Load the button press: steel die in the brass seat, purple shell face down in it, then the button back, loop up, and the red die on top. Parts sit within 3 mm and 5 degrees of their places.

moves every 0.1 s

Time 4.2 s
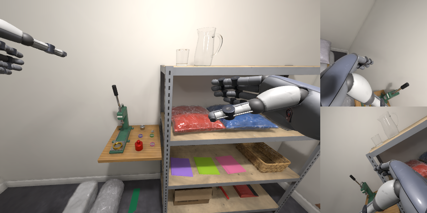C522 R528515302414523546540473588096t515488623i521606624m504606625r487607622l472604602e619563270 L426495323508535593600494494096t515512623i521394624m504394625r487393622l472396602e384508239 E514522

hold
E510509
E535531
E565558
E588577
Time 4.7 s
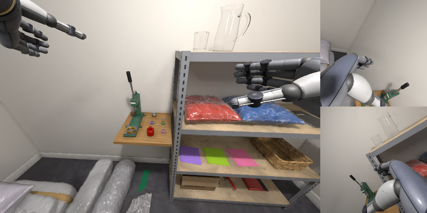C530 R540512297423523559553473580096t515488623i521606624m504606625r487607622l472604602e625560251 L442491334523535591597494478096t515512623i521394624m504394625r487393622l472396602e388504258 E523530

E590580
E570562
hold
hold
hold
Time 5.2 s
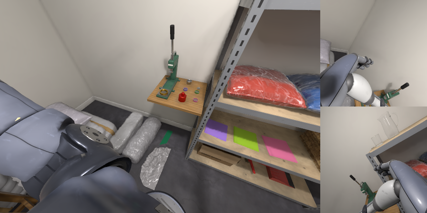C545 R557507285443523579574472562096t515488623i521606624m504606625r487607622l472604602e626555217 L474486348548535581587494451096t515512623i521394624m504394625r487393622l472396602e401499291 E540545

hold
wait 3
Lm500501500
Li498500500m500515500r500508501l500501501
Li496500500m500547485r500538496l502520507
Li495500500m501555465r502563471l505552498
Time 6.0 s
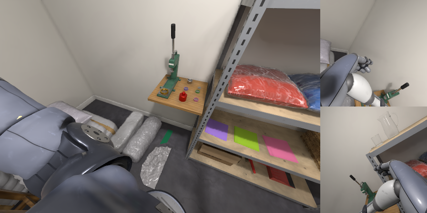C545 R558507284443523579574472561096t515488623i521606624m504606625r487607622l472604602e626555216 L475486348548535580587494451086t515512623i518395624m504427619r487418621l473407607e401499291 E540545

Lm502543453r502554450l507563471
Li498500500m502518464r502528451l505542452
Lr501505472
Lm501501494l500500482
Lr500500497
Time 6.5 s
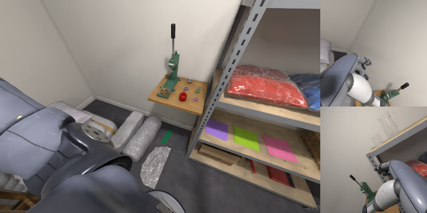C545 R558507284443523579574472561096t515488623i521606624m504606625r487607622l472604602e626555216 L475486348548535580587494451072t515512623i516395624m506456575r490460567l478461561e401499291 E540545

R500498500 L500498500l501500498
R500491500e500491500 L500491500r500500499e500491500
R500482500e500482500 L500482500e500482500
R500476499e500477500 L500476499e500477500
R500476499e500477501 L500476499e500478499
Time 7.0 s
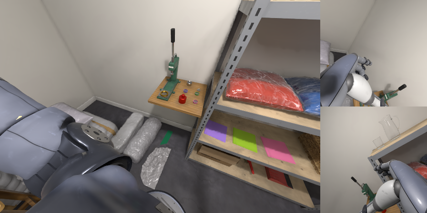C545 R558506284443523579574472561096t515488623i521606624m504606625r487607622l472604602e626554216 L475485348548535580587494451072t515512623i516395624m506456575r490460566l479461560e401499291 E540545

R500479500e500479500 L500479500e500479500
R500486500e500485499 L500486500e499483501
Re500493498
R500499500 L500499500
hold
hold
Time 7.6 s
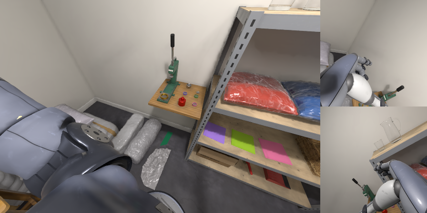C545 R558507284443523579574473561096t515488623i521606624m504606625r487607622l472604602e626555216 L475486348548535580587494451072t515512623i516395624m506456575r490460566l479461560e401499291 E540545

hold
L500500500
L502502501499501499500
L505505502498504498500
L510510503495507497500
L516516504493510495500
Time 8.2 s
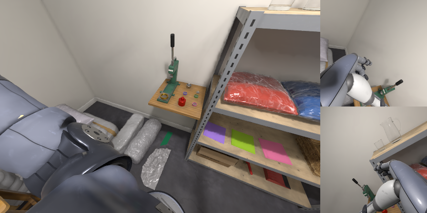C545 R558507284443523579574472561096t515488623i521606624m504606625r487607622l472604602e626555216 L478490349555537575583488445072t515512623i516395624m506456575r490460566l479461560e401500294 E540545

L522520504491513493500
L527524502488516491500e497513517
L531526498485518488500e496516519
R500500500 L534527494483521485500e496521523
L536527489481523482500
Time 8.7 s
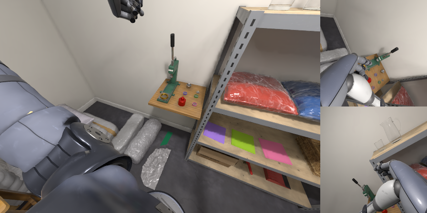C545 R558507284443523579574473561096t515488623i521606624m504606625r487607622l472604602e626555216 L493501348580538547560461430072t515512623i516395624m506456575r490460566l479461560e399508304 E540545

L537524483478524480500
L537519477475524477500
L534512472472524473500
L529503468469524469500
L521492468466523467500
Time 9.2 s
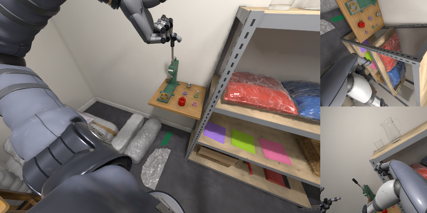C545 R558507284443523579574473561096t515488623i521606624m504606625r487607622l472604602e626555216 L513508333600504496502415447072t515512623i516395624m506456575r490460566l479461560e398526318 E540545

L512485474462521466500
L503482485454518466500
L496484499445515468500
L489487515438514470500
L482492531433512472500e504563501
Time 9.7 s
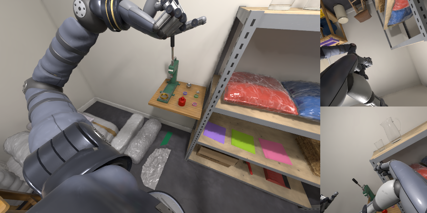C545 R558507284443523579574473561096t515488623i521606624m504606625r487607622l472604602e626555216 L512497330576435503441433546072t515512623i516395624m506456575r490460566l479461560e399556327 E540545

L476500547431510473500e501561491
L471513560430508474500e501560483
L467528567429507475500e502560477
L464546572428506475500e501557469
L457557574430501474500
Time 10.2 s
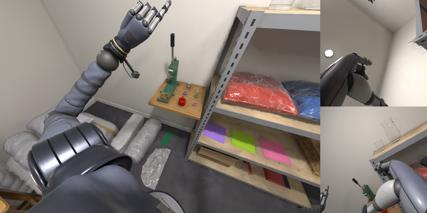C545 R558507284443523579574473561096t515488623i521606624m504606625r487607622l472604602e626555216 L497509363554453570443541571072t515512623i516395624m506456575r490460566l479461560e400587317 E540545

L446560571436495474500
L435559563443490473500
L430561552448487473500
L429566539452486473500e502525465
L431571526455485473500e501520464
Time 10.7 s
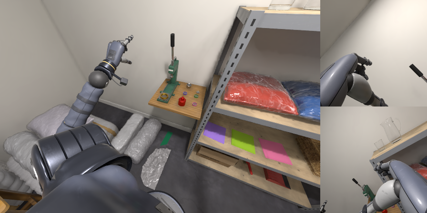C545 R558507284443523579574473561096t515488623i521606624m504606625r487607622l472604602e626555216 L463545395535523591479596484072t515512623i516395624m506456575r490460566l479461560e401605297 E540545

L434572513458485473500e503518464
L439571501461484474500e505516466
L444569492465484475500e505513467
L450565484468484477500e504511469
L457559478471485479500e504508471
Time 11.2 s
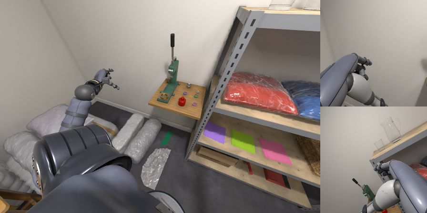C545 R558507284443523579574473561096t515488623i521606624m504606625r487607622l472604602e626555216 L429588393535566566537555425072t515512623i516395624m506456575r490460566l479461560e402613279 E540545

L463552475474485481500e504506474
L468546473477486483500e503503476
L474539473480488485500
L479532475484490488500
L483525478487491490500
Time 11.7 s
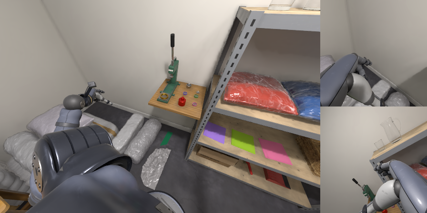C545 R558507284443523579574472561096t515488623i521606624m504606625r487607622l472604602e626555216 L416608379543576549562515423072t515512623i516395624m506456575r490460566l479461560e405615266 E540545

L488520482489493493500
L491513488492495495500
L495507493496497497500
hold
L500500499
hold
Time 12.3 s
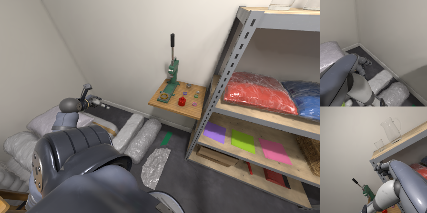C545 R558507284443523579574473561096t515488623i521606624m504606625r487607622l472604602e626555216 L412615373545578544569500428072t515512623i516395624m506456575r490460566l479461560e405616262 E540545

hold
hold
B500500495
B500500486
B500500474
R501500499 L502499500 B500500463
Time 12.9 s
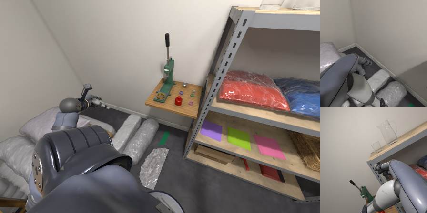C545 R558507284443523579574472561096t515488623i521606624m504606625r487607622l472604602e626555218 L412615373545578544569500428072t515512623i516395624m506456575r490460566l479461560e405616261 E540545

B500500453
L502500501 B500500445
R501500499 B500500437
B500500430
B500500425
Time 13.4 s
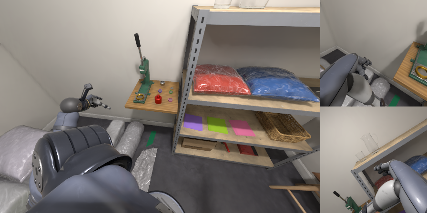C545 R558507284443523579574472561096t515488623i521606624m504606625r487607622l472604602e626555220 L412615373545578544569500428072t515512623i516395624m506456575r490460566l479461560e404616260 E540545

B500500422
L501499500 B500500420
B500500419
B500500420
B500500423
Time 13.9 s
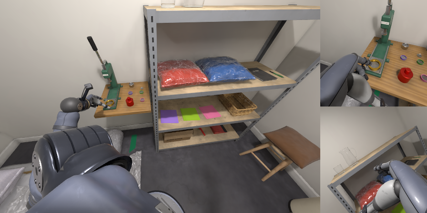C545 R558507284443523579574473561096t515488623i521606624m504606625r487607622l472604602e626555216 L412615374545578544569500428072t515512623i516395624m506456575r490460566l479461560e405616263 E540545

B500500427
B500500433
L499500499 B500500440
B500500448
B500500457
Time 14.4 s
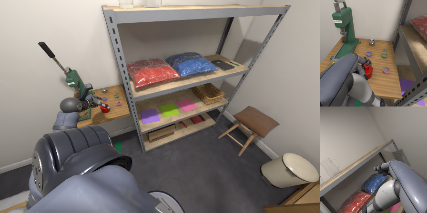C545 R558507284443523579574473561096t515488623i521606624m504606625r487607622l472604602e626555218 L412615373545578544569500428072t515512623i516395624m506456575r490460566l479461560e405616261 E540545

L499500500 B500500468
B500500479
R499500501 B500500490
L498500499 B503500501
B509500513
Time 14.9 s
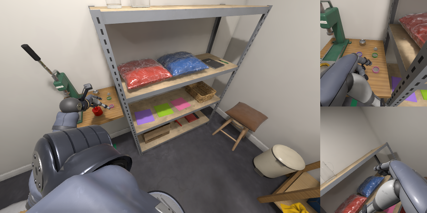C545 R558507284443523579574472561096t515488623i521606624m504606625r487607622l472604602e626555216 L412615373545578544569500428072t515512623i516395624m506456575r490460566l479461560e406616263 E540545

R500500501 B518500526
R501501504 L501501502499500500500 B526501538
B534502549
L500501502 B541502557
L499501501 B547503563
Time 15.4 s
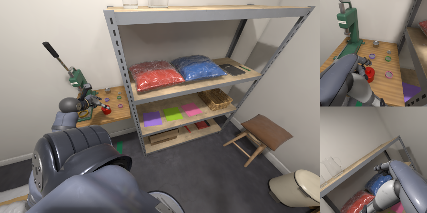C545 R558507284443523579574472561096t515488623i521606624m504606625r487607622l472604602e626555217 L412615373545578544569500428072t515512623i516395624m506456575r490460566l479461560e405616263 E540545

L499501500 B551503570
B554504575
B557504578
R499500502 B557504579
L499501501 B556504577
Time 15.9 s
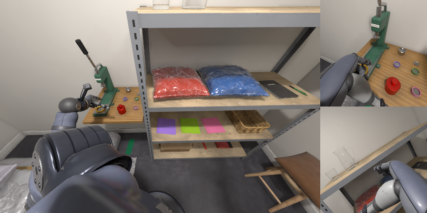C545 R558507285443523579574473561096t515488623i521606624m504606625r487607622l472604602e626555217 L411615373545578543569500428072t515512623i516395624m506456575r490460566l479461560e405615262 E540545

B554504575
B551504570
B546503563
B540502554
L500499499 B534502545
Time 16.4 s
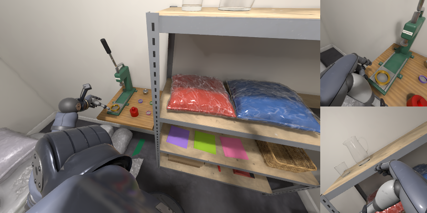C545 R557507285443523579574473561096t515488623i521606624m504606625r487607622l472604602e624555212 L411615373545578543569500428072t515512623i516395624m506456575r490460566l479461560e404615261 E540545

R499499497 L500499499 B526502536
B518501524
B509501511
R499499496 L500499499
hold
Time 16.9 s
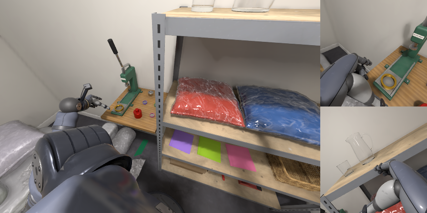C545 R558507284443523579574473561096t515488623i521606624m504606625r487607622l472604602e626555216 L412615373545578543569500428072t515512623i516395624m506456575r490460566l479461560e405616262 E540545

L500499499
hold
hold
hold
hold
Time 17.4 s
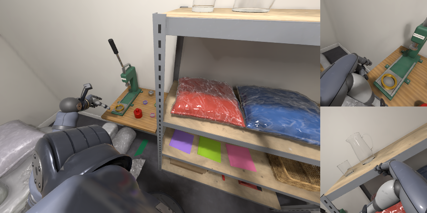C545 R558507284443523579574473561096t515488623i521606624m504606625r487607622l472604602e626555216 L412615373545578543569500428072t515512623i516395624m506456575r490460566l479461560e405616262 E540545

hold
hold
R500500500
L502501502t500495501i500504501 B500500500
R500500500 L509503506t500488501i500511501
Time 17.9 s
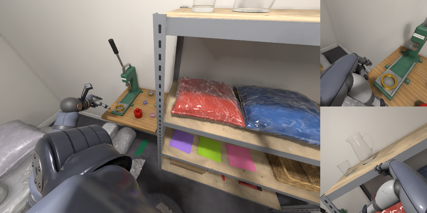C545 R558507284443523579574473561096t515488623i521606624m504606625r487607622l472604602e626555216 L412615374545578543569500428068t515509624i516397625m506456575r490460566l479461560e405616263 E540545

L518506512i500512501
L530510521t500487500i500514500
L539513529t500496501i500504501
L543514533500499500500t500485501i500514501m500500498r500500498l500500498
L543515534t500495500i500504500m500500499r500500499l500500499
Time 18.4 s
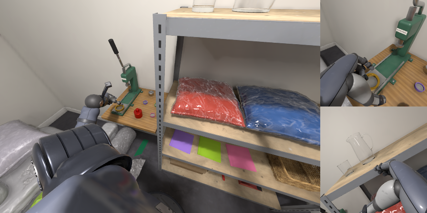C545 R558507284443523579574473561096t515488623i521606624m504606625r487607622l472604602e626555216 L431622387545578544570500428041t515492625i516416626m507456574r490460565l479461559e411620275 E540545

L541514535t500485499i500514499m500500498r500500498l500500498e518507536
L539514536t500503499i500496499m500500501r500500501l500500501e519505536
L538515538e522504537
L537515540501499500500e525504537
L535515541e527501536
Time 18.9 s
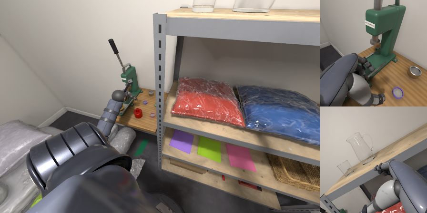C545 R558507284443523579574473561096t515488623i521606624m504606625r487607622l472604602e626555216 L451629408545578544570500429042t515492624i516414625m506456574r490460566l478461560e422623295 E540545

L534515542e529499536
L532515543e530496536
L531515544500499499500e532494536
L529514545
L526514543
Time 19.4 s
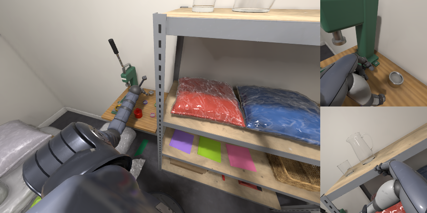C545 R558507284443523579574473561096t515488623i521606624m504606625r487607622l472604602e626555216 L467637429545577545571500429043t515493624i516414625m506456574r490460566l478461560e439620315 E540545

L520511533
L513508522
L506504510
L502501503
hold
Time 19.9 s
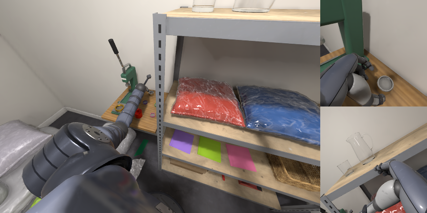C545 R558507284443523579574472561096t515488623i521606624m504606625r487607622l472604602e626555216 L473640440545577545571500430043t515493624i516414625m506456574r490460566l478461560e448616323 E540545

hold
L503508504
L507514508501500500500
L510517510
L510516510
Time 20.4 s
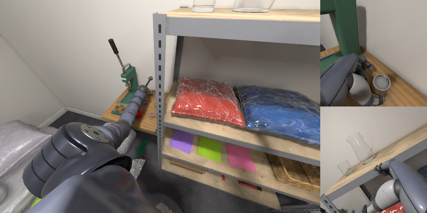C545 R558507284443523579574473561096t515488623i521606624m504606625r487607622l472604602e626555216 L475645442545577545571500429043t515493624i516414625m506456574r490460566l478461560e451616325 E540545

L509515508
L507512507
L504507504
hold
hold
Lt500495500i500505500
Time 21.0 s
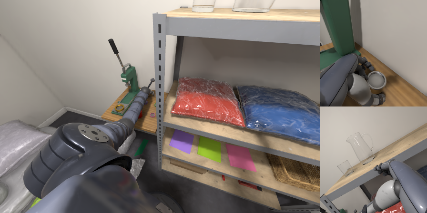C545 R558507284443523579574472561096t515488623i521606624m504606625r487607622l472604602e626555216 L479650445545577546571500430043t515493624i516414625m506456574r490460566l478461560e455614327 E540545

Lt500494500i500506500
Li500506500
Lt500496500i500505500
Lt500497500i500505500
Lt500497500
Lt500496500i499500500
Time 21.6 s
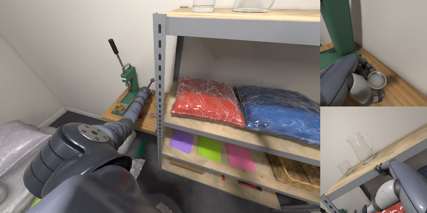C545 R558507284443523579574473561096t515488623i521606624m504606625r487607622l472604602e626555216 L478650445545577546571500430031t515486624i516422625m506456574r490460566l478461560e455614327 E540545

Lt500499500i500501500
Lt501490499i501511499m500500498r500500499l500500499
Lt501479496i502522495m500500497r500500497l501500497
Lt502472494i503529493m500500497
Li503527493m500500497r500500497l501499497
Lt503470493i504528492m500500497r500500497l501499497
Lt502470492m500500497
Lm500500497r500500497l500500498
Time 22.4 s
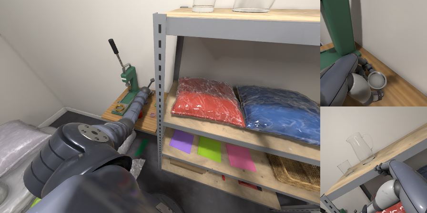C545 R558507284443523579574473561096t515488623i521606624m504606625r487607622l472604602e626555216 L478650445545577546571500430028t515483624i516425625m507456569r490460561l479460555e455614327 E540545

L500498500i503529492m500500497r500499497l500500498
L498491497
L495483492500499500500t502472493m500500497r500499498l500499498
L487477481
L479478470500498500500e473515477
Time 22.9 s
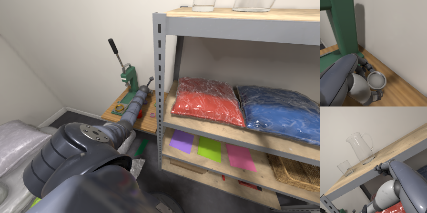C545 R558507284443523579574473561096t515488623i521606624m504606625r487607622l472604602e626555216 L477646443544577546572500430027t513483624i516424625m507456565r490459558l479459553e451616323 E540545

L474484462500497500500t505471493m500499498r500499499l500499499e469517470
L472490459500497500500e470516466
L470494459500497500500e471514464
L469494460500497500500r499499499e472511465
L466494462500497500500e473509465
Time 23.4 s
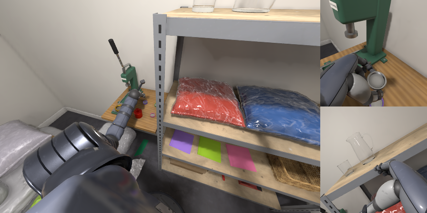C545 R558507284443523579574473561096t515488623i521606624m504606625r487607622l472604602e626555216 L462640423542577548575500434028t514483624i516424625m507455563r490458557l478458551e436624306 E540545

L463494464500497499500e474506466
L460494468500497499500e474502468
L458494471500496500500e475499469
L457495473500496500500e476497471
L456495475500497500500
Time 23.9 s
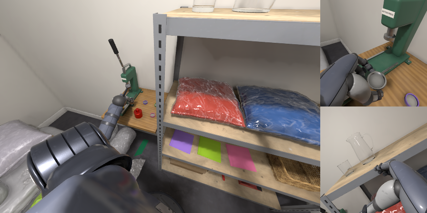C545 R558507284443523579574473561096t515488623i521606624m504606625r487607622l472604602e626555216 L442638406539577550579500439028t514483624i516425625m507455563r490458556l478458551e423625289 E540545

L457497477500497500500
L460499479500497500500
L469504484
L479507490500498501500
L490505495
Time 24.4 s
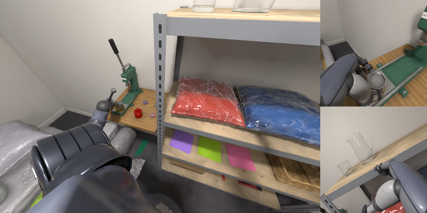C545 R558507284443523579574472561096t515488623i521606624m504606625r487607622l472604602e626555216 L422638396537577552582500442028t514483624i516425625m507455563r490458556l478458551e416623278 E540545

L497501498e497498497
hold
hold
hold
hold
L501498499
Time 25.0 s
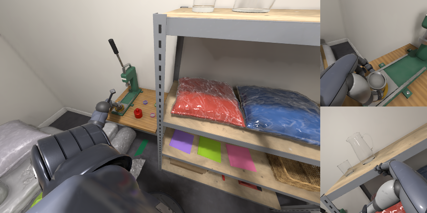C545 R558507284443523579574473561096t515488623i521606624m504606625r487607622l472604602e626555216 L420640395536577552582500443028t514483624i516425625m507455563r490458556l478458551e415623277 E540545

hold
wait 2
L500500499
L500502499
L500504499
L500504499
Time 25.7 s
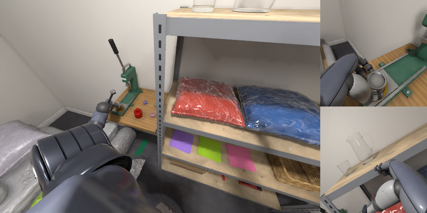C545 R558507284443523579574473561096t515488623i521606624m504606625r487607622l472604602e626555216 L420641395536577552582500443028t515483624i516425625m507455563r490458556l478458551e416623277 E540545

L500504499
L501504499
L501504499
L500504500
hold
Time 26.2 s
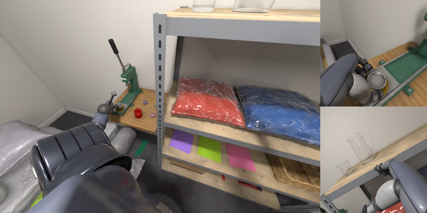C545 R558507284443523579574473561096t515488623i521606624m504606625r487607622l472604602e626555216 L420643395536577552582500443028t515483624i516425625m507455563r490458556l478458551e417624276 E540545

L500500499
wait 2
Lt503478495i502522495
Lt501492499i500508499
Lt500501500i500499500
Lt500502500i501498500
Lt500503500i501497500
Lt500504500i500496500
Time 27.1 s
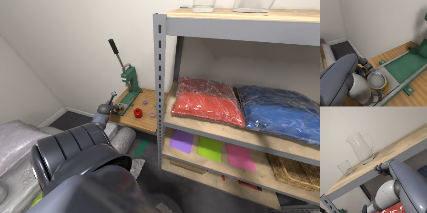C545 R558507284443523579574473561096t515488623i521606624m504606625r487607622l472604602e626555216 L420644395536577553582500443032t515486624i516422625m507455563r490458556l478458551e417624276 E540545

L500500500t500507500i499492500m500501505r500500503l501502502
Lt500505500i499495500m500501506r500501504l500501503
Lm500500506r500500505l501502506
Lt501500500m500500506r500500504
Lt500499500m500500505r500500504l500500503
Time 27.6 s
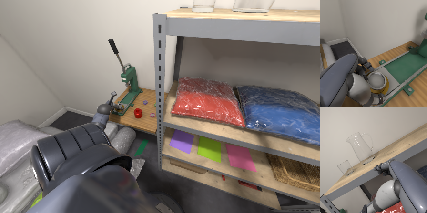C545 R558507284443523579574473561096t515488623i521606624m504606625r487607622l472604602e626555216 L420644395536577552582500443041t515492625i515416625m507456570r490458562l479461557e417624276 E540545

Lm500501504r500500502l500500502
Lr500500502l500500502
Lm500500501
L500498500t500501500r500501501
L503492501r500501501
L507485502t500497500i500504500r500501501
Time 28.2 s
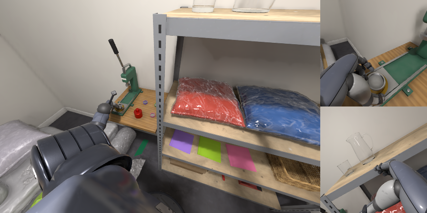C545 R558507284443523579574472561096t515488623i521606624m504606625r487607622l472604602e626555216 L421642395536577552583500443040t515491625i515416625m507456574r490459565l478461559e417624277 E540545

L517483506i500503500
L529486510t501492500i501508500m500500498r500500499l501500499e508502518
L540494514499501500500t501500500i500501500m500500501r500500501l501500500
L546501516t500495500i500506500m500501500r500501500
L548506517499500500500t500501500i500498500m500500501r500500501
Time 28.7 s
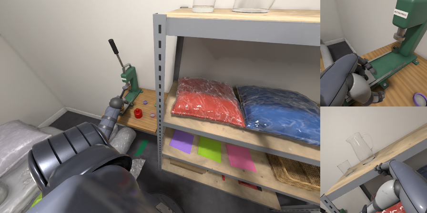C545 R558507284443523579574473561096t515488623i521606624m504606625r487607622l472604602e626555216 L440638402536578552582500443031t515486625i515423626m507457574r490460566l479461559e423626286 E540545

L548507517
L547507516499500501500e527505523
L544506515
L534505512
L524504508
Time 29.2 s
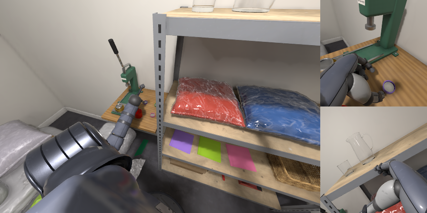C545 R558507284443523579574473561096t515488623i521606624m504606625r487607622l472604602e626555216 L461641409535579551582500443034t515487625i515420626m507456574r490459566l479461559e438629297 E540545

L512502503
hold
hold
hold
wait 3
L499500500
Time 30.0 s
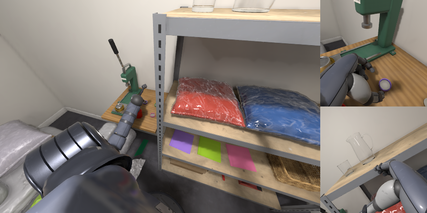C545 R558507284443523579574473561096t515488623i521606624m504606625r487607622l472604602e626555216 L463642410535579551582500443034t515487625i515420626m507456574r490459566l479461559e440629298 E540545

hold
hold
hold
L504507505
L507514509
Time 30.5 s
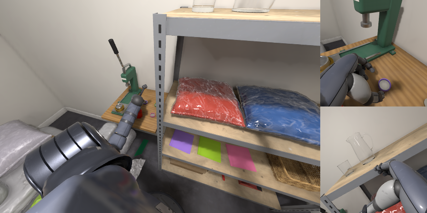C545 R558507284443523579574472561096t515488623i521606624m504606625r487607622l472604602e626555216 L464644411535579551582500443034t515487625i515420626m507456574r490459566l479461559e441629299 E540545

L509518511
L508517511
L507515510
L506513508
L503508505500500501500
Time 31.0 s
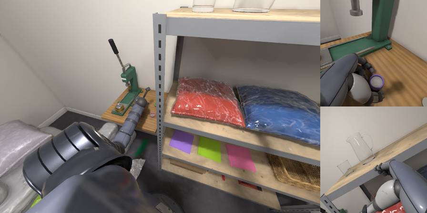C545 R558507284443523579574473561096t515488623i521606624m504606625r487607622l472604602e626555216 L468652416535579551582500443034t515487625i515420626m507456574r490459566l479461559e445629302 E540545

hold
L500500500
Lt500496500i500504500
Lt500488500i500512500
Lt500495500i500504500
Li500502500
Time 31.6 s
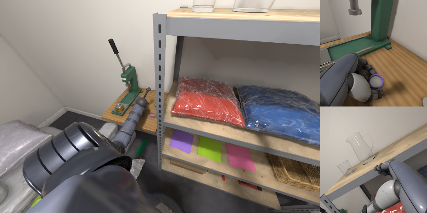C545 R558507284443523579574473561096t515488623i521606624m504606625r487607622l472604602e626555216 L468652416535579551582500443022t515479625i515428626m507456574r490459566l479461559e446629302 E540545

Lt500500499i500502500
Lt500493499i500509499m500500499r500500499
Lt500488498i501514497m500500497r500500497l500500497
Lt500499500i500502499m500500501r500501500l500501500
Lt501495499i501506499m499500500r500501500
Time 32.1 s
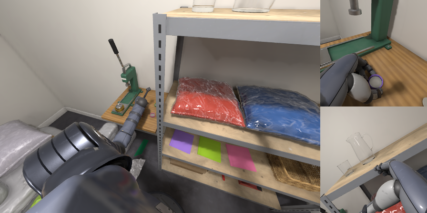C545 R558507284443523579574473561096t515488623i521606624m504606625r487607622l472604602e626555216 L468652416535579551582500443020t515478624i515430625m507456572r490460564l479461558e446629302 E540545

Lt501489498i501511498m500500498r500499498l500500498
Lt501486497i502514497r500500497l501499497
Lm500500497r500500497
Lt501485497i502514497m500500497r500500497l501499498
Lm500500497l500500498
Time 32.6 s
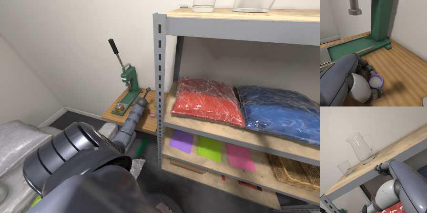C545 R558507284443523579574473561096t515488623i521606624m504606625r487607622l472604602e626555216 L468652416535579551582500443020t515478624i516431625m506456570r490460562l479460556e446629302 E540545

Lm500500497r500500497l500500498
L500498500m500500497r500499497l500500498
L498490499e494498503
L495481498m500500497r500499498l500499498
L487476495
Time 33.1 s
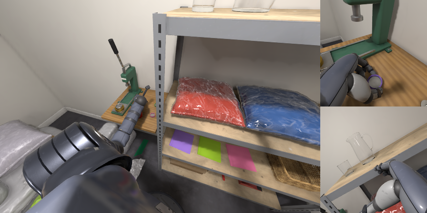C545 R558507284443523579574473561096t515488623i521606624m504606625r487607622l472604602e626555216 L466647416535579551582500443019t515477624i516431625m506456565r490459557l478460552e444628303 E540545

L478475490m500499498r500499498
L468478486
L460483482m500499499l500499499
L456488481e468495480
L454491480499500499500e467494478
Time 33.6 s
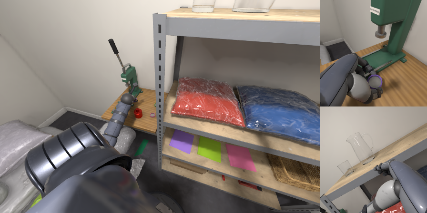C545 R558507284443523579574473561096t515488623i521606624m504606625r487607622l472604602e626555216 L447638407535579550582500443019t515477624i516431625m506455563r490458556l478458551e431627296 E540545

L454493480e470494477
L455494480500500500500e473494476
L456495481
L459498482
L469503486
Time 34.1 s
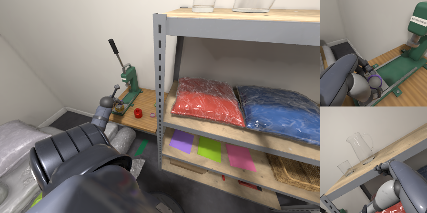C545 R558507284443523579574472561096t515488623i521606624m504606625r487607622l472604602e626555216 L426635398535579550582500443019t515477624i516431625m506455563r490458556l478458551e418624284 E540545

L480507491
L490506496
hold
hold
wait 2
L501502500
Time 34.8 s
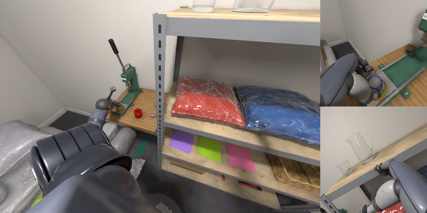C545 R558507284443523579574473561096t515488623i521606624m504606625r487607622l472604602e626555216 L420637396535579550582500443019t515477624i516431625m506455563r490458556l478458551e416623280 E540545

L502504500
L501506500
L500506500
L500506500
L500505500
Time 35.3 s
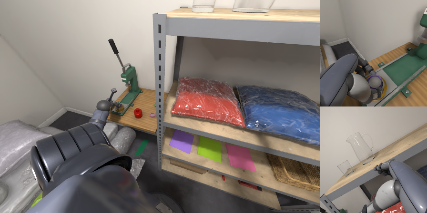C545 R558507284443523579574473561096t515488623i521606624m504606625r487607622l472604602e626555216 L421640396535579550582500443019t515477624i516431625m506455563r490458556l478458551e417624279 E540545

hold
hold
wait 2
L501499500
L501498499
hold
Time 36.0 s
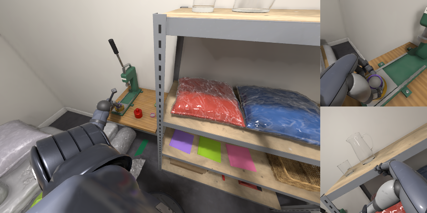C545 R558507284443523579574473561096t515488623i521606624m504606625r487607622l472604602e626555216 L421640396535579550582500443019t515477624i516431626m506455563r490458556l478458551e417624279 E540545

Lt502489498i500512497r499499500
L500501500
L500503500i501512497
L500504499t501488497
Lt501486497i502514496
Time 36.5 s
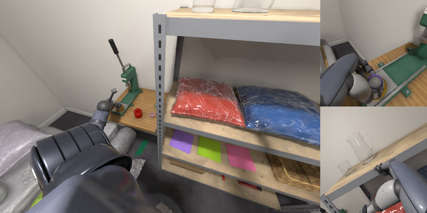C545 R558507284443523579574472561096t515488623i521606624m504606625r487607622l472604602e626555216 L421640396535579551582500443020t517477624i515430625m506455563r490457556l478458551e417624279 E540545

L501503500
L501503500t500487497
hold
hold
L501502500
L501500500
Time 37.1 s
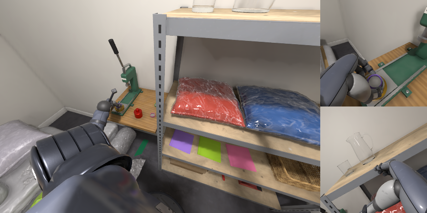C545 R558507284443523579574472561096t515488623i521606624m504606625r487607622l472604602e626555216 L421640396535579551582500443019t516477624i515430625m506455563r490457556l478458551e417624279 E540545

L501499499
hold
L500500499
L500502499e497498499
L500503499
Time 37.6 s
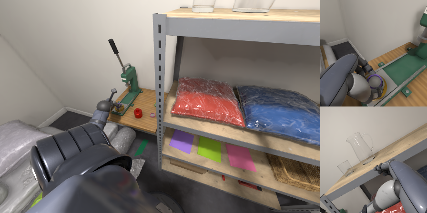C545 R558507284443523579574473561096t515488623i521606624m504606625r487607622l472604602e626555216 L421640396535579551582500443019t516477624i515430625m506455563r490457556l478458551e417624279 E540545

L501504499
L501505500
hold
hold
L501503499t499491498i501511498
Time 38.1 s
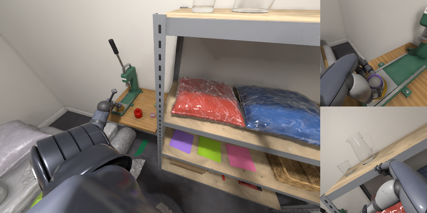C545 R558507284443523579574472561096t515488623i521606624m504606625r487607622l472604602e626555216 L421640396535579551582500443019t516477624i515430625m506455563r490457556l478458551e417624279 E540545

Lt500497499i501504499
Lt500501500i500499500
Lt500502500i500498500
Lt500503500i499497500
Lt500504500i499496500
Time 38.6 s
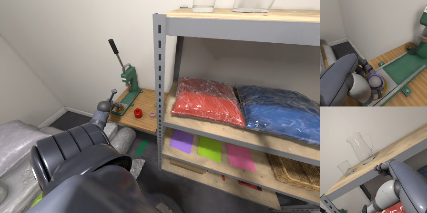C545 R558507284443523579574473561096t515488623i521606624m504606625r487607622l472604602e626555216 L421640396535579551582500443023t516479624i515427625m506455563r490457556l478458551e417624279 E540545

Lt500505500i500494500m500501505r500502504l501502504
Lt499504500i500493500m500501506r500501504l500501503
Li500494500m500500506r500502507l501502506
Lt499502500i500498500m500500506
Li500501500m500500505r500500504l500500503
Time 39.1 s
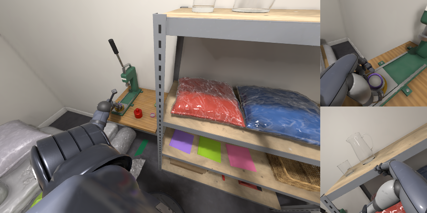C545 R558507284443523579574473561096t515488623i521606624m504606625r487607622l472604602e626555216 L421641395535579550582500443031t515484624i515420625m506456571r490460563l479461557e417624279 E540545

Lm500501504r500500502l500500502
Lr500500502
hold
L500498500r500500502l501500501
L502491501500501500500
L506483503500503500500t500496500i500504500
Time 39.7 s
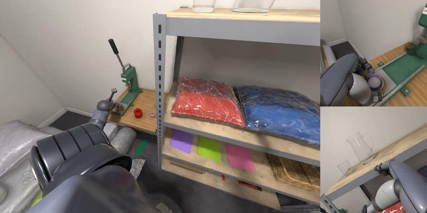C545 R558507284443523579574472561096t515488623i521606624m504606625r487607622l472604602e626555216 L422638396536579550582500442031t515485624i515421625m506457574r490459566l479461559e416624279 E540545

L516482508500508500500t500488500i500512500
L525486513500512500500i500512500
L532494516500516500500t500490500i500510500
L536500518500518500500t500499500i500503500r500500499e492490520
L538503519500518500500t500501500i500502500r500501500e493489522
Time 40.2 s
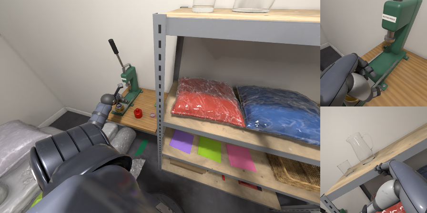C545 R558507284443523579574473561096t515488623i521606624m504606625r487607622l472604602e626555216 L438634403547579539564500423013t515473624i515434625m506457574r490459566l479461559e413620288 E540545

L537504519500518500500t500501500i500502500
L538505519500519499500t500494499i501507498m500500499r500500499l500500499
L538505519500519499500t500500501i500501500m500500501r500499500l500500501
L538505519501518500500t500495499i500505499m500500499r500499499l500500499
L538505519501518500500t500500501i499497501m500500501r500500501l500500501
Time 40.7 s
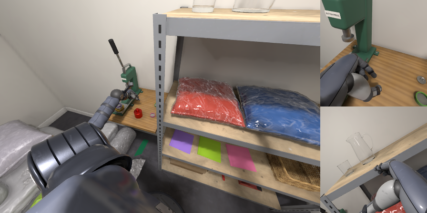C545 R558507284443523579574473561096t515488623i521606624m504606625r487607622l472604602e626555216 L456637411557579523538500407010t515472624i515437625m507457574r490459566l478461559e412614302 E540545

L539505519500518500500t500496499i500502499r500501500l501500500
L539504519500518500500t500501501i500497501
L538505519500519500500
L538505519500519499500
L538505519500518499500r500499500
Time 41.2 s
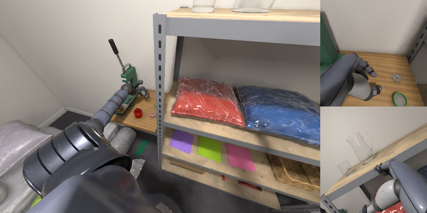C545 R558507284443523579574472561096t515488623i521606624m504606625r487607622l472604602e626555216 L479640422562579500501499400010t515471625i516436626m507457574r490460566l479461559e421607320 E540545

L537504518501517500500
L530503514501513500500
L521502510500509500500
L510501505500505500500
L503499501
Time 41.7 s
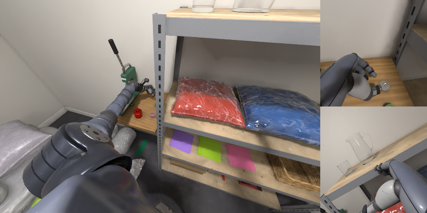C545 R558507284443523579574473561096t515488623i521606624m504606625r487607622l472604602e626555216 L490641427561579489483499401010t515471625i516436626m507457574r490460566l479461559e435604331 E540545

hold
hold
L506507500500501500500
L512514500500502500500
L514518499
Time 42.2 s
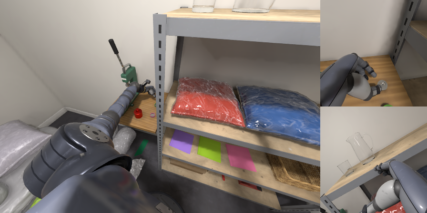C545 R558507284443523579574473561096t515488623i521606624m504606625r487607622l472604602e626555216 L493645427560579488481500402010t515471625i516436626m507457574r490460566l479461559e438605332 E540545

L514517498500501500500
L512515498501501500500
L510513498
L506508499
hold
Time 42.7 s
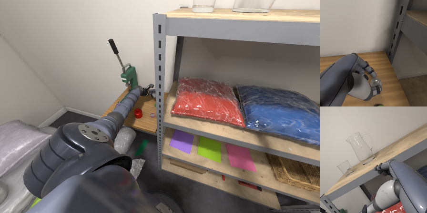C545 R558507284443523579574473561096t515488623i521606624m504606625r487607622l472604602e626555216 L498652426560579488480500402010t515471625i516436626m507457574r490460566l479461559e443607332 E540545

L500500500
Lt500494500i500505500
Lt500493500
Lt500493500i500506500
Lt500494500i501506500
Lt500494500i501506500
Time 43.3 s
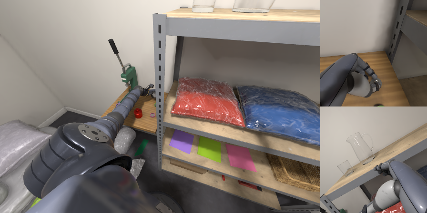C545 R558507284443523579574473561096t515488623i521606624m504606625r487607622l472604602e626555216 L498651426560579488480500402000t515464625i516442626m507457574r490460566l479461559e443607332 E540545

Lt500494500i501506500
Lt500497499i500504499
Lt500493497i501507497m500500498r500500499l500500499
Li501507497m500500497r500500497l500500497
Lt500492498i501507498m500500497
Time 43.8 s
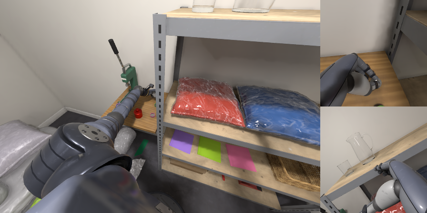C545 R558507284443523579574473561096t515488623i521606624m504606625r487607622l472604602e626555216 L498651426560579488480500402000t515460625i516446626m507457573r490460566l479461559e443607332 E540545

Lt501493498m500500497r500500497
L500498499m500500497r500500497l500500498
L497491498500499500500t501493498m500500497l500499498
L492484497500497500500
L483481493500492500500m500499498r500499498l500499498
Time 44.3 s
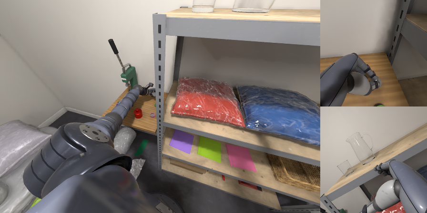C545 R558507284443523579574473561096t515488623i521606624m504606625r487607622l472604602e626555216 L497648425560579489482500402000t515460625i516446626m507457568r490460561l478460555e440607330 E540545

L474481489500488500500
L468485486499486500500
L466489485500485499500
L465493484500484499500
L466494484499484500500
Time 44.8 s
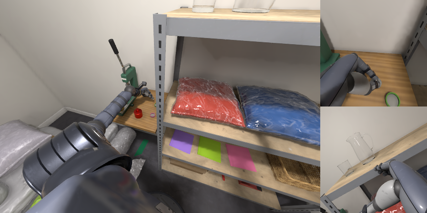C545 R558507284443523579574472561096t515488623i521606624m504606625r487607622l472604602e626555216 L483641420562579503505500400000t515460625i516446626m507456567r490459559l478459553e421609318 E540545

L466494485499484500500
L465494484500483500500
L465495484500483500500
L465495484500484500500
L466494485500484500500
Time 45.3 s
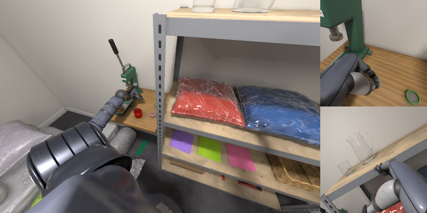C545 R558507284443523579574473561096t515488623i521606624m504606625r487607622l472604602e626555216 L462638411557579523537500407000t515460625i516446626m507456567r490459559l478459553e412613303 E540545

L466494485499484500500
L466495485499483500500
L466495485500483500500
L466495485500484500500
L466495485499484500500e500506482
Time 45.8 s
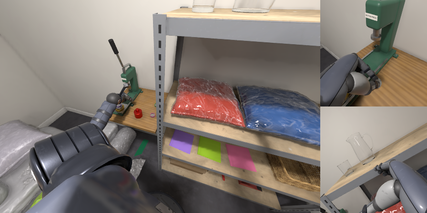C545 R558507284443523579574473561096t515488623i521606624m504606625r487607622l472604602e626555216 L443634404548579539564500423000t515460625i516446626m507456567r490459559l478459553e412618291 E540545

L466495485499484500500e500505483
L467495485500484500500e502506484
L468497486500484500500e504506486
L470499487500485500500
L477504490500489500500
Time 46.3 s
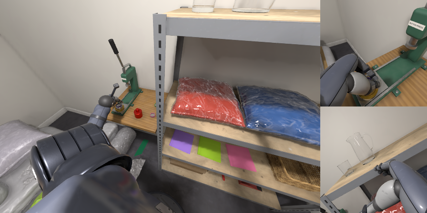C545 R558507284443523579574472561096t515488623i521606624m504606625r487607622l472604602e626555216 L426632397536579550582500442000t515460625i516446626m507456567r490459559l478459553e413621283 E540545

L485508493500493501500
L492506497499496501500
L498502499
hold
hold
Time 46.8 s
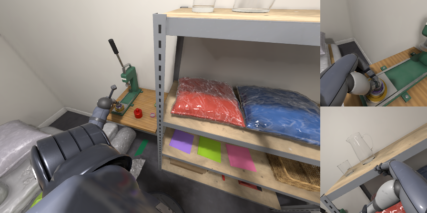C545 R558507284443523579574473561096t515488623i521606624m504606625r487607622l472604602e626555216 L420634395530579553587500450000t515460625i516446626m507456567r490459559l478459553e415622281 E540545

hold
L500500500
L500501500
L501503500
L501505500
L501505500
L500505500
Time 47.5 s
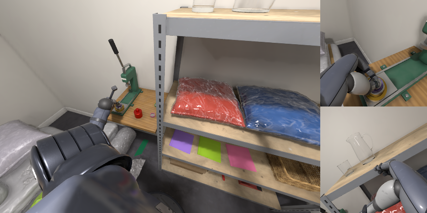C545 R558507284443523579574473561096t515488623i521606624m504606625r487607622l472604602e626555216 L421636395530579553587500450000t515460625i516446626m507456567r490459559l478459553e415623280 E540545

L500504500
L500503500
L500502500
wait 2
L500500500t501496499i501504499
L500499500t499500500i500501500
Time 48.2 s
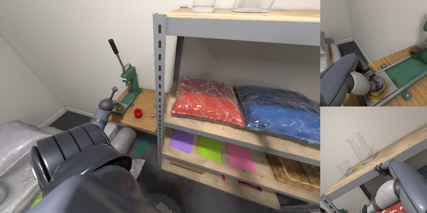C545 R558507284443523579574472561096t515488623i521606624m504606625r487607622l472604602e626555216 L421637395530579553587500450000t515460625i516446626m507456567r490459559l478459553e416623280 E540545

Lt500502500i500499500
Lt500503500i500497500
Lt500504500i499496500
Lt500506500i499493500m500500502r500500502l500500501
Li499495499m500501503r500501504l500500502
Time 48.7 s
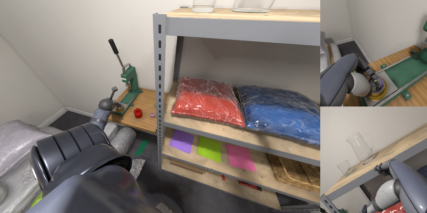C545 R558507284443523579574473561096t515488623i521606624m504606625r487607622l472604602e626555216 L421637395530579553587500450000t515464625i516442626m507456567r490459559l478459553e416623280 E540545

Lm500501505r500501504
Lm500501504r500501504l500500502
hold
Lm500500502r500500502l500500502
hold
Ll500500502
Lr500500501l501502503
L500499500t500499499i500501500
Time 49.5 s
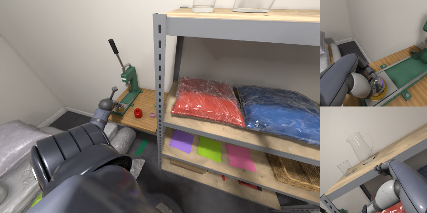C545 R558507284443523579574472561096t515488623i521606624m504606625r487607622l472604602e626555216 L421637395530579553587500450006t515468625i515438625m507457574r490460566l478460558e416623280 E540545

L501492499l501501501
L503484498t500504500i499497500
L508479495501500500500t500513500i499488500e496497503
L516478490t500512500
L526483484501500499500i500492500
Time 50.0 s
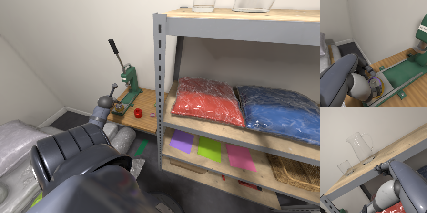C545 R558507284443523579574473561096t515488623i521606624m504606625r487607622l472604602e626555216 L424629393530579554587500450019t515477624i515430625m507457574r490460566l479461560e415622281 E540545

L535491479
L540499476501500499500e514510488
L542503475e515510486
L541506475501500499500e518510485
L538506477e519510485
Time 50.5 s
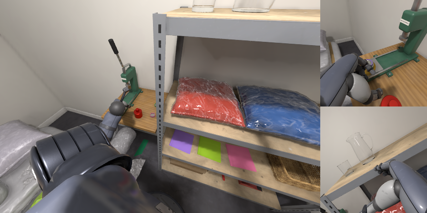C545 R558507284443523579574473561096t515488623i521606624m504606625r487607622l472604602e626555216 L445628380531577555587500451023t515480624i515427625m507457574r490460566l479461560e423628274 E540545

L530504482e515507489
L521502488e509505493
L510502494
hold
hold
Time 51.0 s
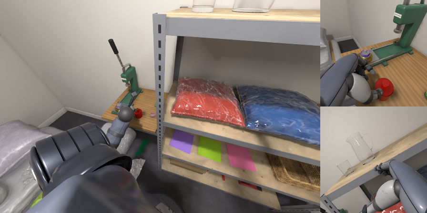C545 R558507284443523579574473561096t515488623i521606624m504606625r487607622l472604602e626555216 L454629374532577555587500451023t515480624i515427625m507457574r490460566l479461560e428630271 E540545

L500500500501500500500
hold
hold
L503507506
L505514511499500500500
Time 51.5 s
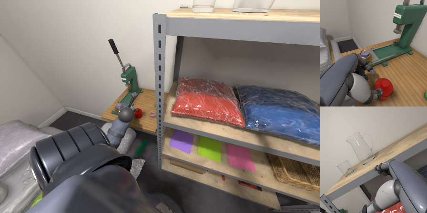C545 R558507284443523579574472561096t515488623i521606624m504606625r487607622l472604602e626555216 L455630375532576556587500451023t515480624i515427625m507457574r490460566l479461560e428630271 E540545

L507517513
L507516513
L507515511
L505513509
L503508505
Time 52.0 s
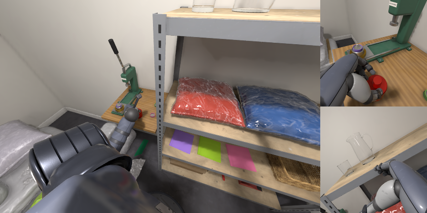C545 R558507284443523579574473561096t515488623i521606624m504606625r487607622l472604602e626555216 L458638381532577555587500451023t515480624i515427625m507457574r490460566l479461560e432632274 E540545

hold
hold
Lt500495500i500504500
Li500505500
Lt500495500i500505500
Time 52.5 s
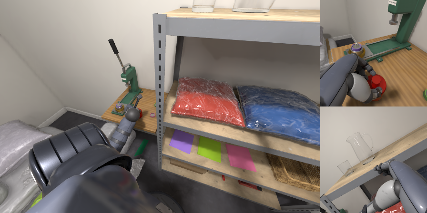C545 R558507284443523579574472561096t515488623i521606624m504606625r487607622l472604602e626555216 L458639382532577556587500451017t515476624i515431625m507457574r490460566l479461560e433632274 E540545

Lt500496500i500505500
Lt500496500i500505500
Li500505500
Lt500496500i500505500
Lt501500500i500502500
Lt501494499i501507498m500500499r500500499l500500499
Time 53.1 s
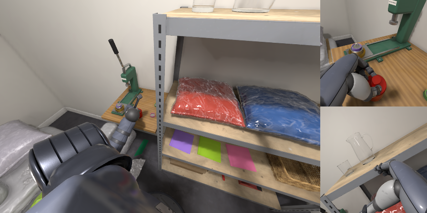C545 R558507284443523579574473561096t515488623i521606624m504606625r487607622l472604602e626555216 L458639382531577556587500451011t515472624i515436626m507457574r490460566l479461559e433632274 E540545

Lt501487496i502513495m500500497r500500497l500500497
Lt501483495i503517494
Lm500500497r500500497
Lt501483495m500500497r500500497l501499498
Lm500500497r500500497l501499498
Lm500500497r500500497l501499498
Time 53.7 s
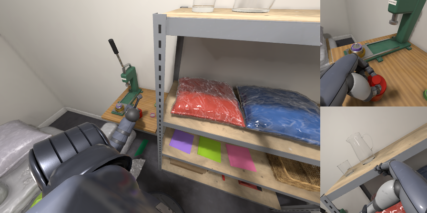C545 R558507284443523579574473561096t515488623i521606624m504606625r487607622l472604602e626555216 L458640382532577555587500451009t515470624i516437625m507456569r490460561l479460555e433632274 E540545

L500498500m500500497r500500497l500500498
L498490501e494498505
L493481502m500500497r500499497l500500498
L485474505
L477471508
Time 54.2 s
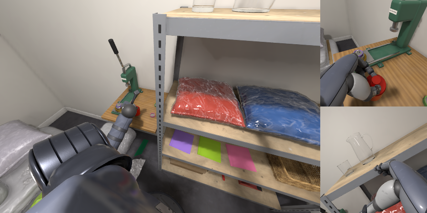C545 R558507284443523579574473561096t515488623i521606624m504606625r487607622l472604602e626555216 L455633383531577555587500451009t514470624i516437625m507456565r491460558l479460553e430631277 E540545

L468470511t503484495m500499498r499499499l500499499
L463471512e478488514
L460474513e476486514
L459475514r500498499l500499499e478486513
L458480514e481488510
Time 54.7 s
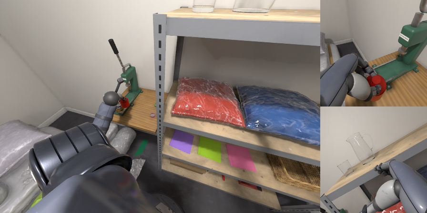C545 R558507284443523579574472561096t515488623i521606624m504606625r487607622l472604602e626555216 L434618391532577555587500451009t514470624i516437625m507455563r490458556l478458551e420625285 E540545

L459486514e484489506
L467501511e490494499
L477514507
L488522503
L495520501501500500500
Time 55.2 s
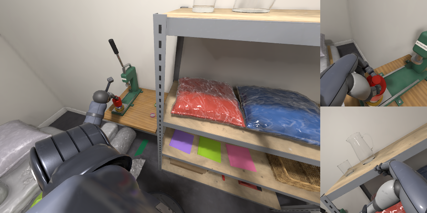C545 R558507284443523579574473561096t515488623i521606624m504606625r487607622l472604602e626555216 L421623395532577555587500450009t514470624i516437625m507455563r490457556l478458551e415622285 E540545

L499512500
hold
hold
L501499499
hold
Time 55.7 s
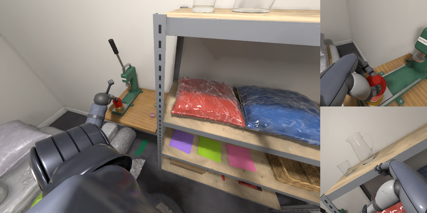C545 R558507284443523579574473561096t515488623i521606624m504606625r487607622l472604602e626555216 L421625395532577556587500450009t514470624i516437625m507455563r490457556l478458551e416623283 E540545

Lt504484495
L501499499
hold
hold
hold
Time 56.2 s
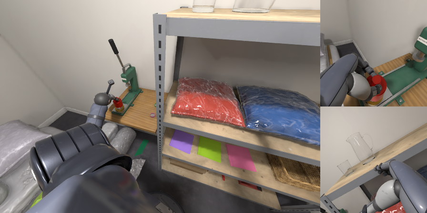C545 R558507284443523579574473561096t515488623i521606624m504606625r487607622l472604602e626555216 L421625395532577556587500450009t516470624i516437625m507455563r490457556l478458551e416623283 E540545

L499499499
L498501499
L498503499
L499504499
L500505499
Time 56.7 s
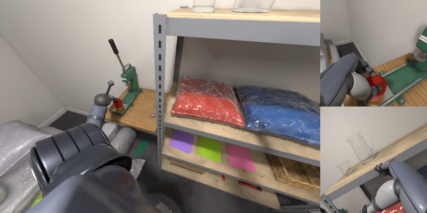C545 R558507284443523579574473561096t515488623i521606624m504606625r487607622l472604602e626555216 L420626395532577556587500450009t516470624i516437625m507455563r490457556l478458551e417623282 E540545

L500505500
L500504500
L500504500
L500504499
L500504499
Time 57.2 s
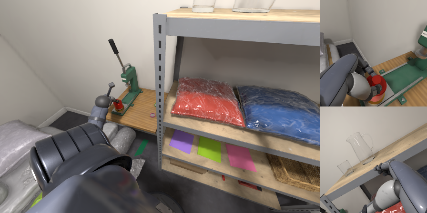C545 R558507284443523579574473561096t515488623i521606624m504606625r487607622l472604602e626555216 L420629395532577556587500450009t516470624i516437625m507455563r490457556l478458551e418624281 E540545

L500504499
L500504499
L500503499
hold
hold
L500501500t501487496i502512496
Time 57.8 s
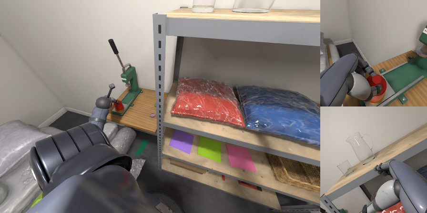C545 R558507284443523579574473561096t515488623i521606624m504606625r487607622l472604602e626555216 L420631395532577556587500450009t516471624i516437625m507455563r490457556l478458551e418625280 E540545

Lt500496499i500504499
Lt500501500i500499500
Lt500502500i500498500
Lt500503500i500497500
Lt500503500i500497500
hold
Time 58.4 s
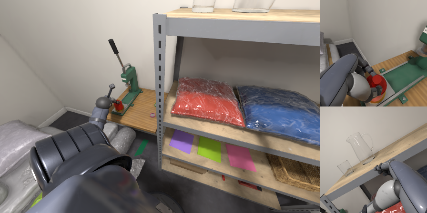C545 R558507284443523579574473561096t515488623i521606624m504606625r487607622l472604602e626555216 L420631395532577556587500451015t516474624i516434625m507455563r490457556l478458551e418625280 E540545

Lt500501500i500498500m500501504r500500503l500501503
L500498500t500504500i500495500m500502507r500501504
L500489499t499508500i499491500m499502507r500502507l501502506
L499479498t499504500i499496500m499500506l500501503e490494505
L496469493t500510500i500490500m499499505r500500503l500500503
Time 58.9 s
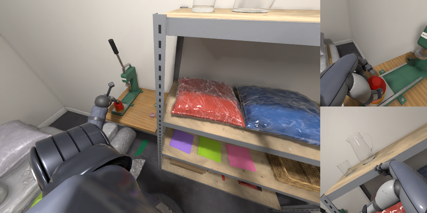C545 R558507284443523579574473561096t515488623i521606624m504606625r487607622l472604602e626555216 L420627394532577556587500451024t515481624i515426625m506458570r490459562l478460556e416623281 E540545

L492462488t500515500i500485500r500500502l500500502
L490458482r500500502
L489459479r500501503
L490466482l500500501e487490500
L493475488
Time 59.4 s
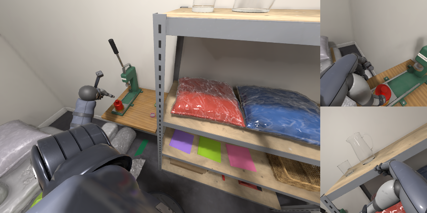C545 R558507284443523579574472561096t515488623i521606624m504606625r487607622l472604602e626555216 L416608387532576556587500451046t515495624i515411625m506456574r490460566l478460558e410619283 E540545

L496487494
Ll501501501
L500500500
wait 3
L499501500
hold
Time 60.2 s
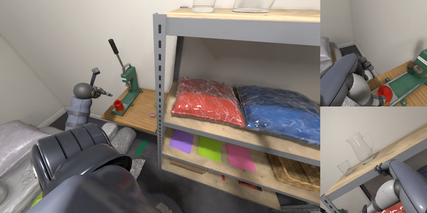C545 R558507284443523579574473561096t515488623i521606624m504606625r487607622l472604602e626555216 L414603384532577556587500450047t515496624i515411625m506456574r490460566l479461560e409618283 E540545

L499500500
hold
hold
hold
hold
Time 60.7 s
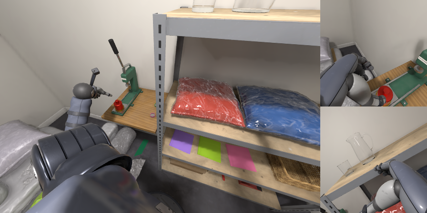C545 R558507284443523579574472561096t515488623i521606624m504606625r487607622l472604602e626555216 L414603384532577556587500451047t515496624i515411625m506456574r490460566l479461560e409618283 E540545

hold
hold
hold
hold
hold
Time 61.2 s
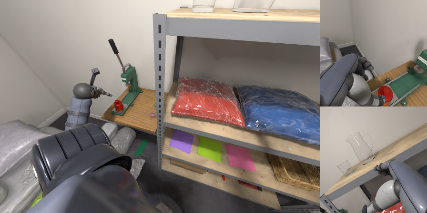C545 R558507284443523579574473561096t515488623i521606624m504606625r487607622l472604602e626555216 L414603384532577556587500451047t515496624i515411625m506456574r490460566l479461560e409618283 E540545

done
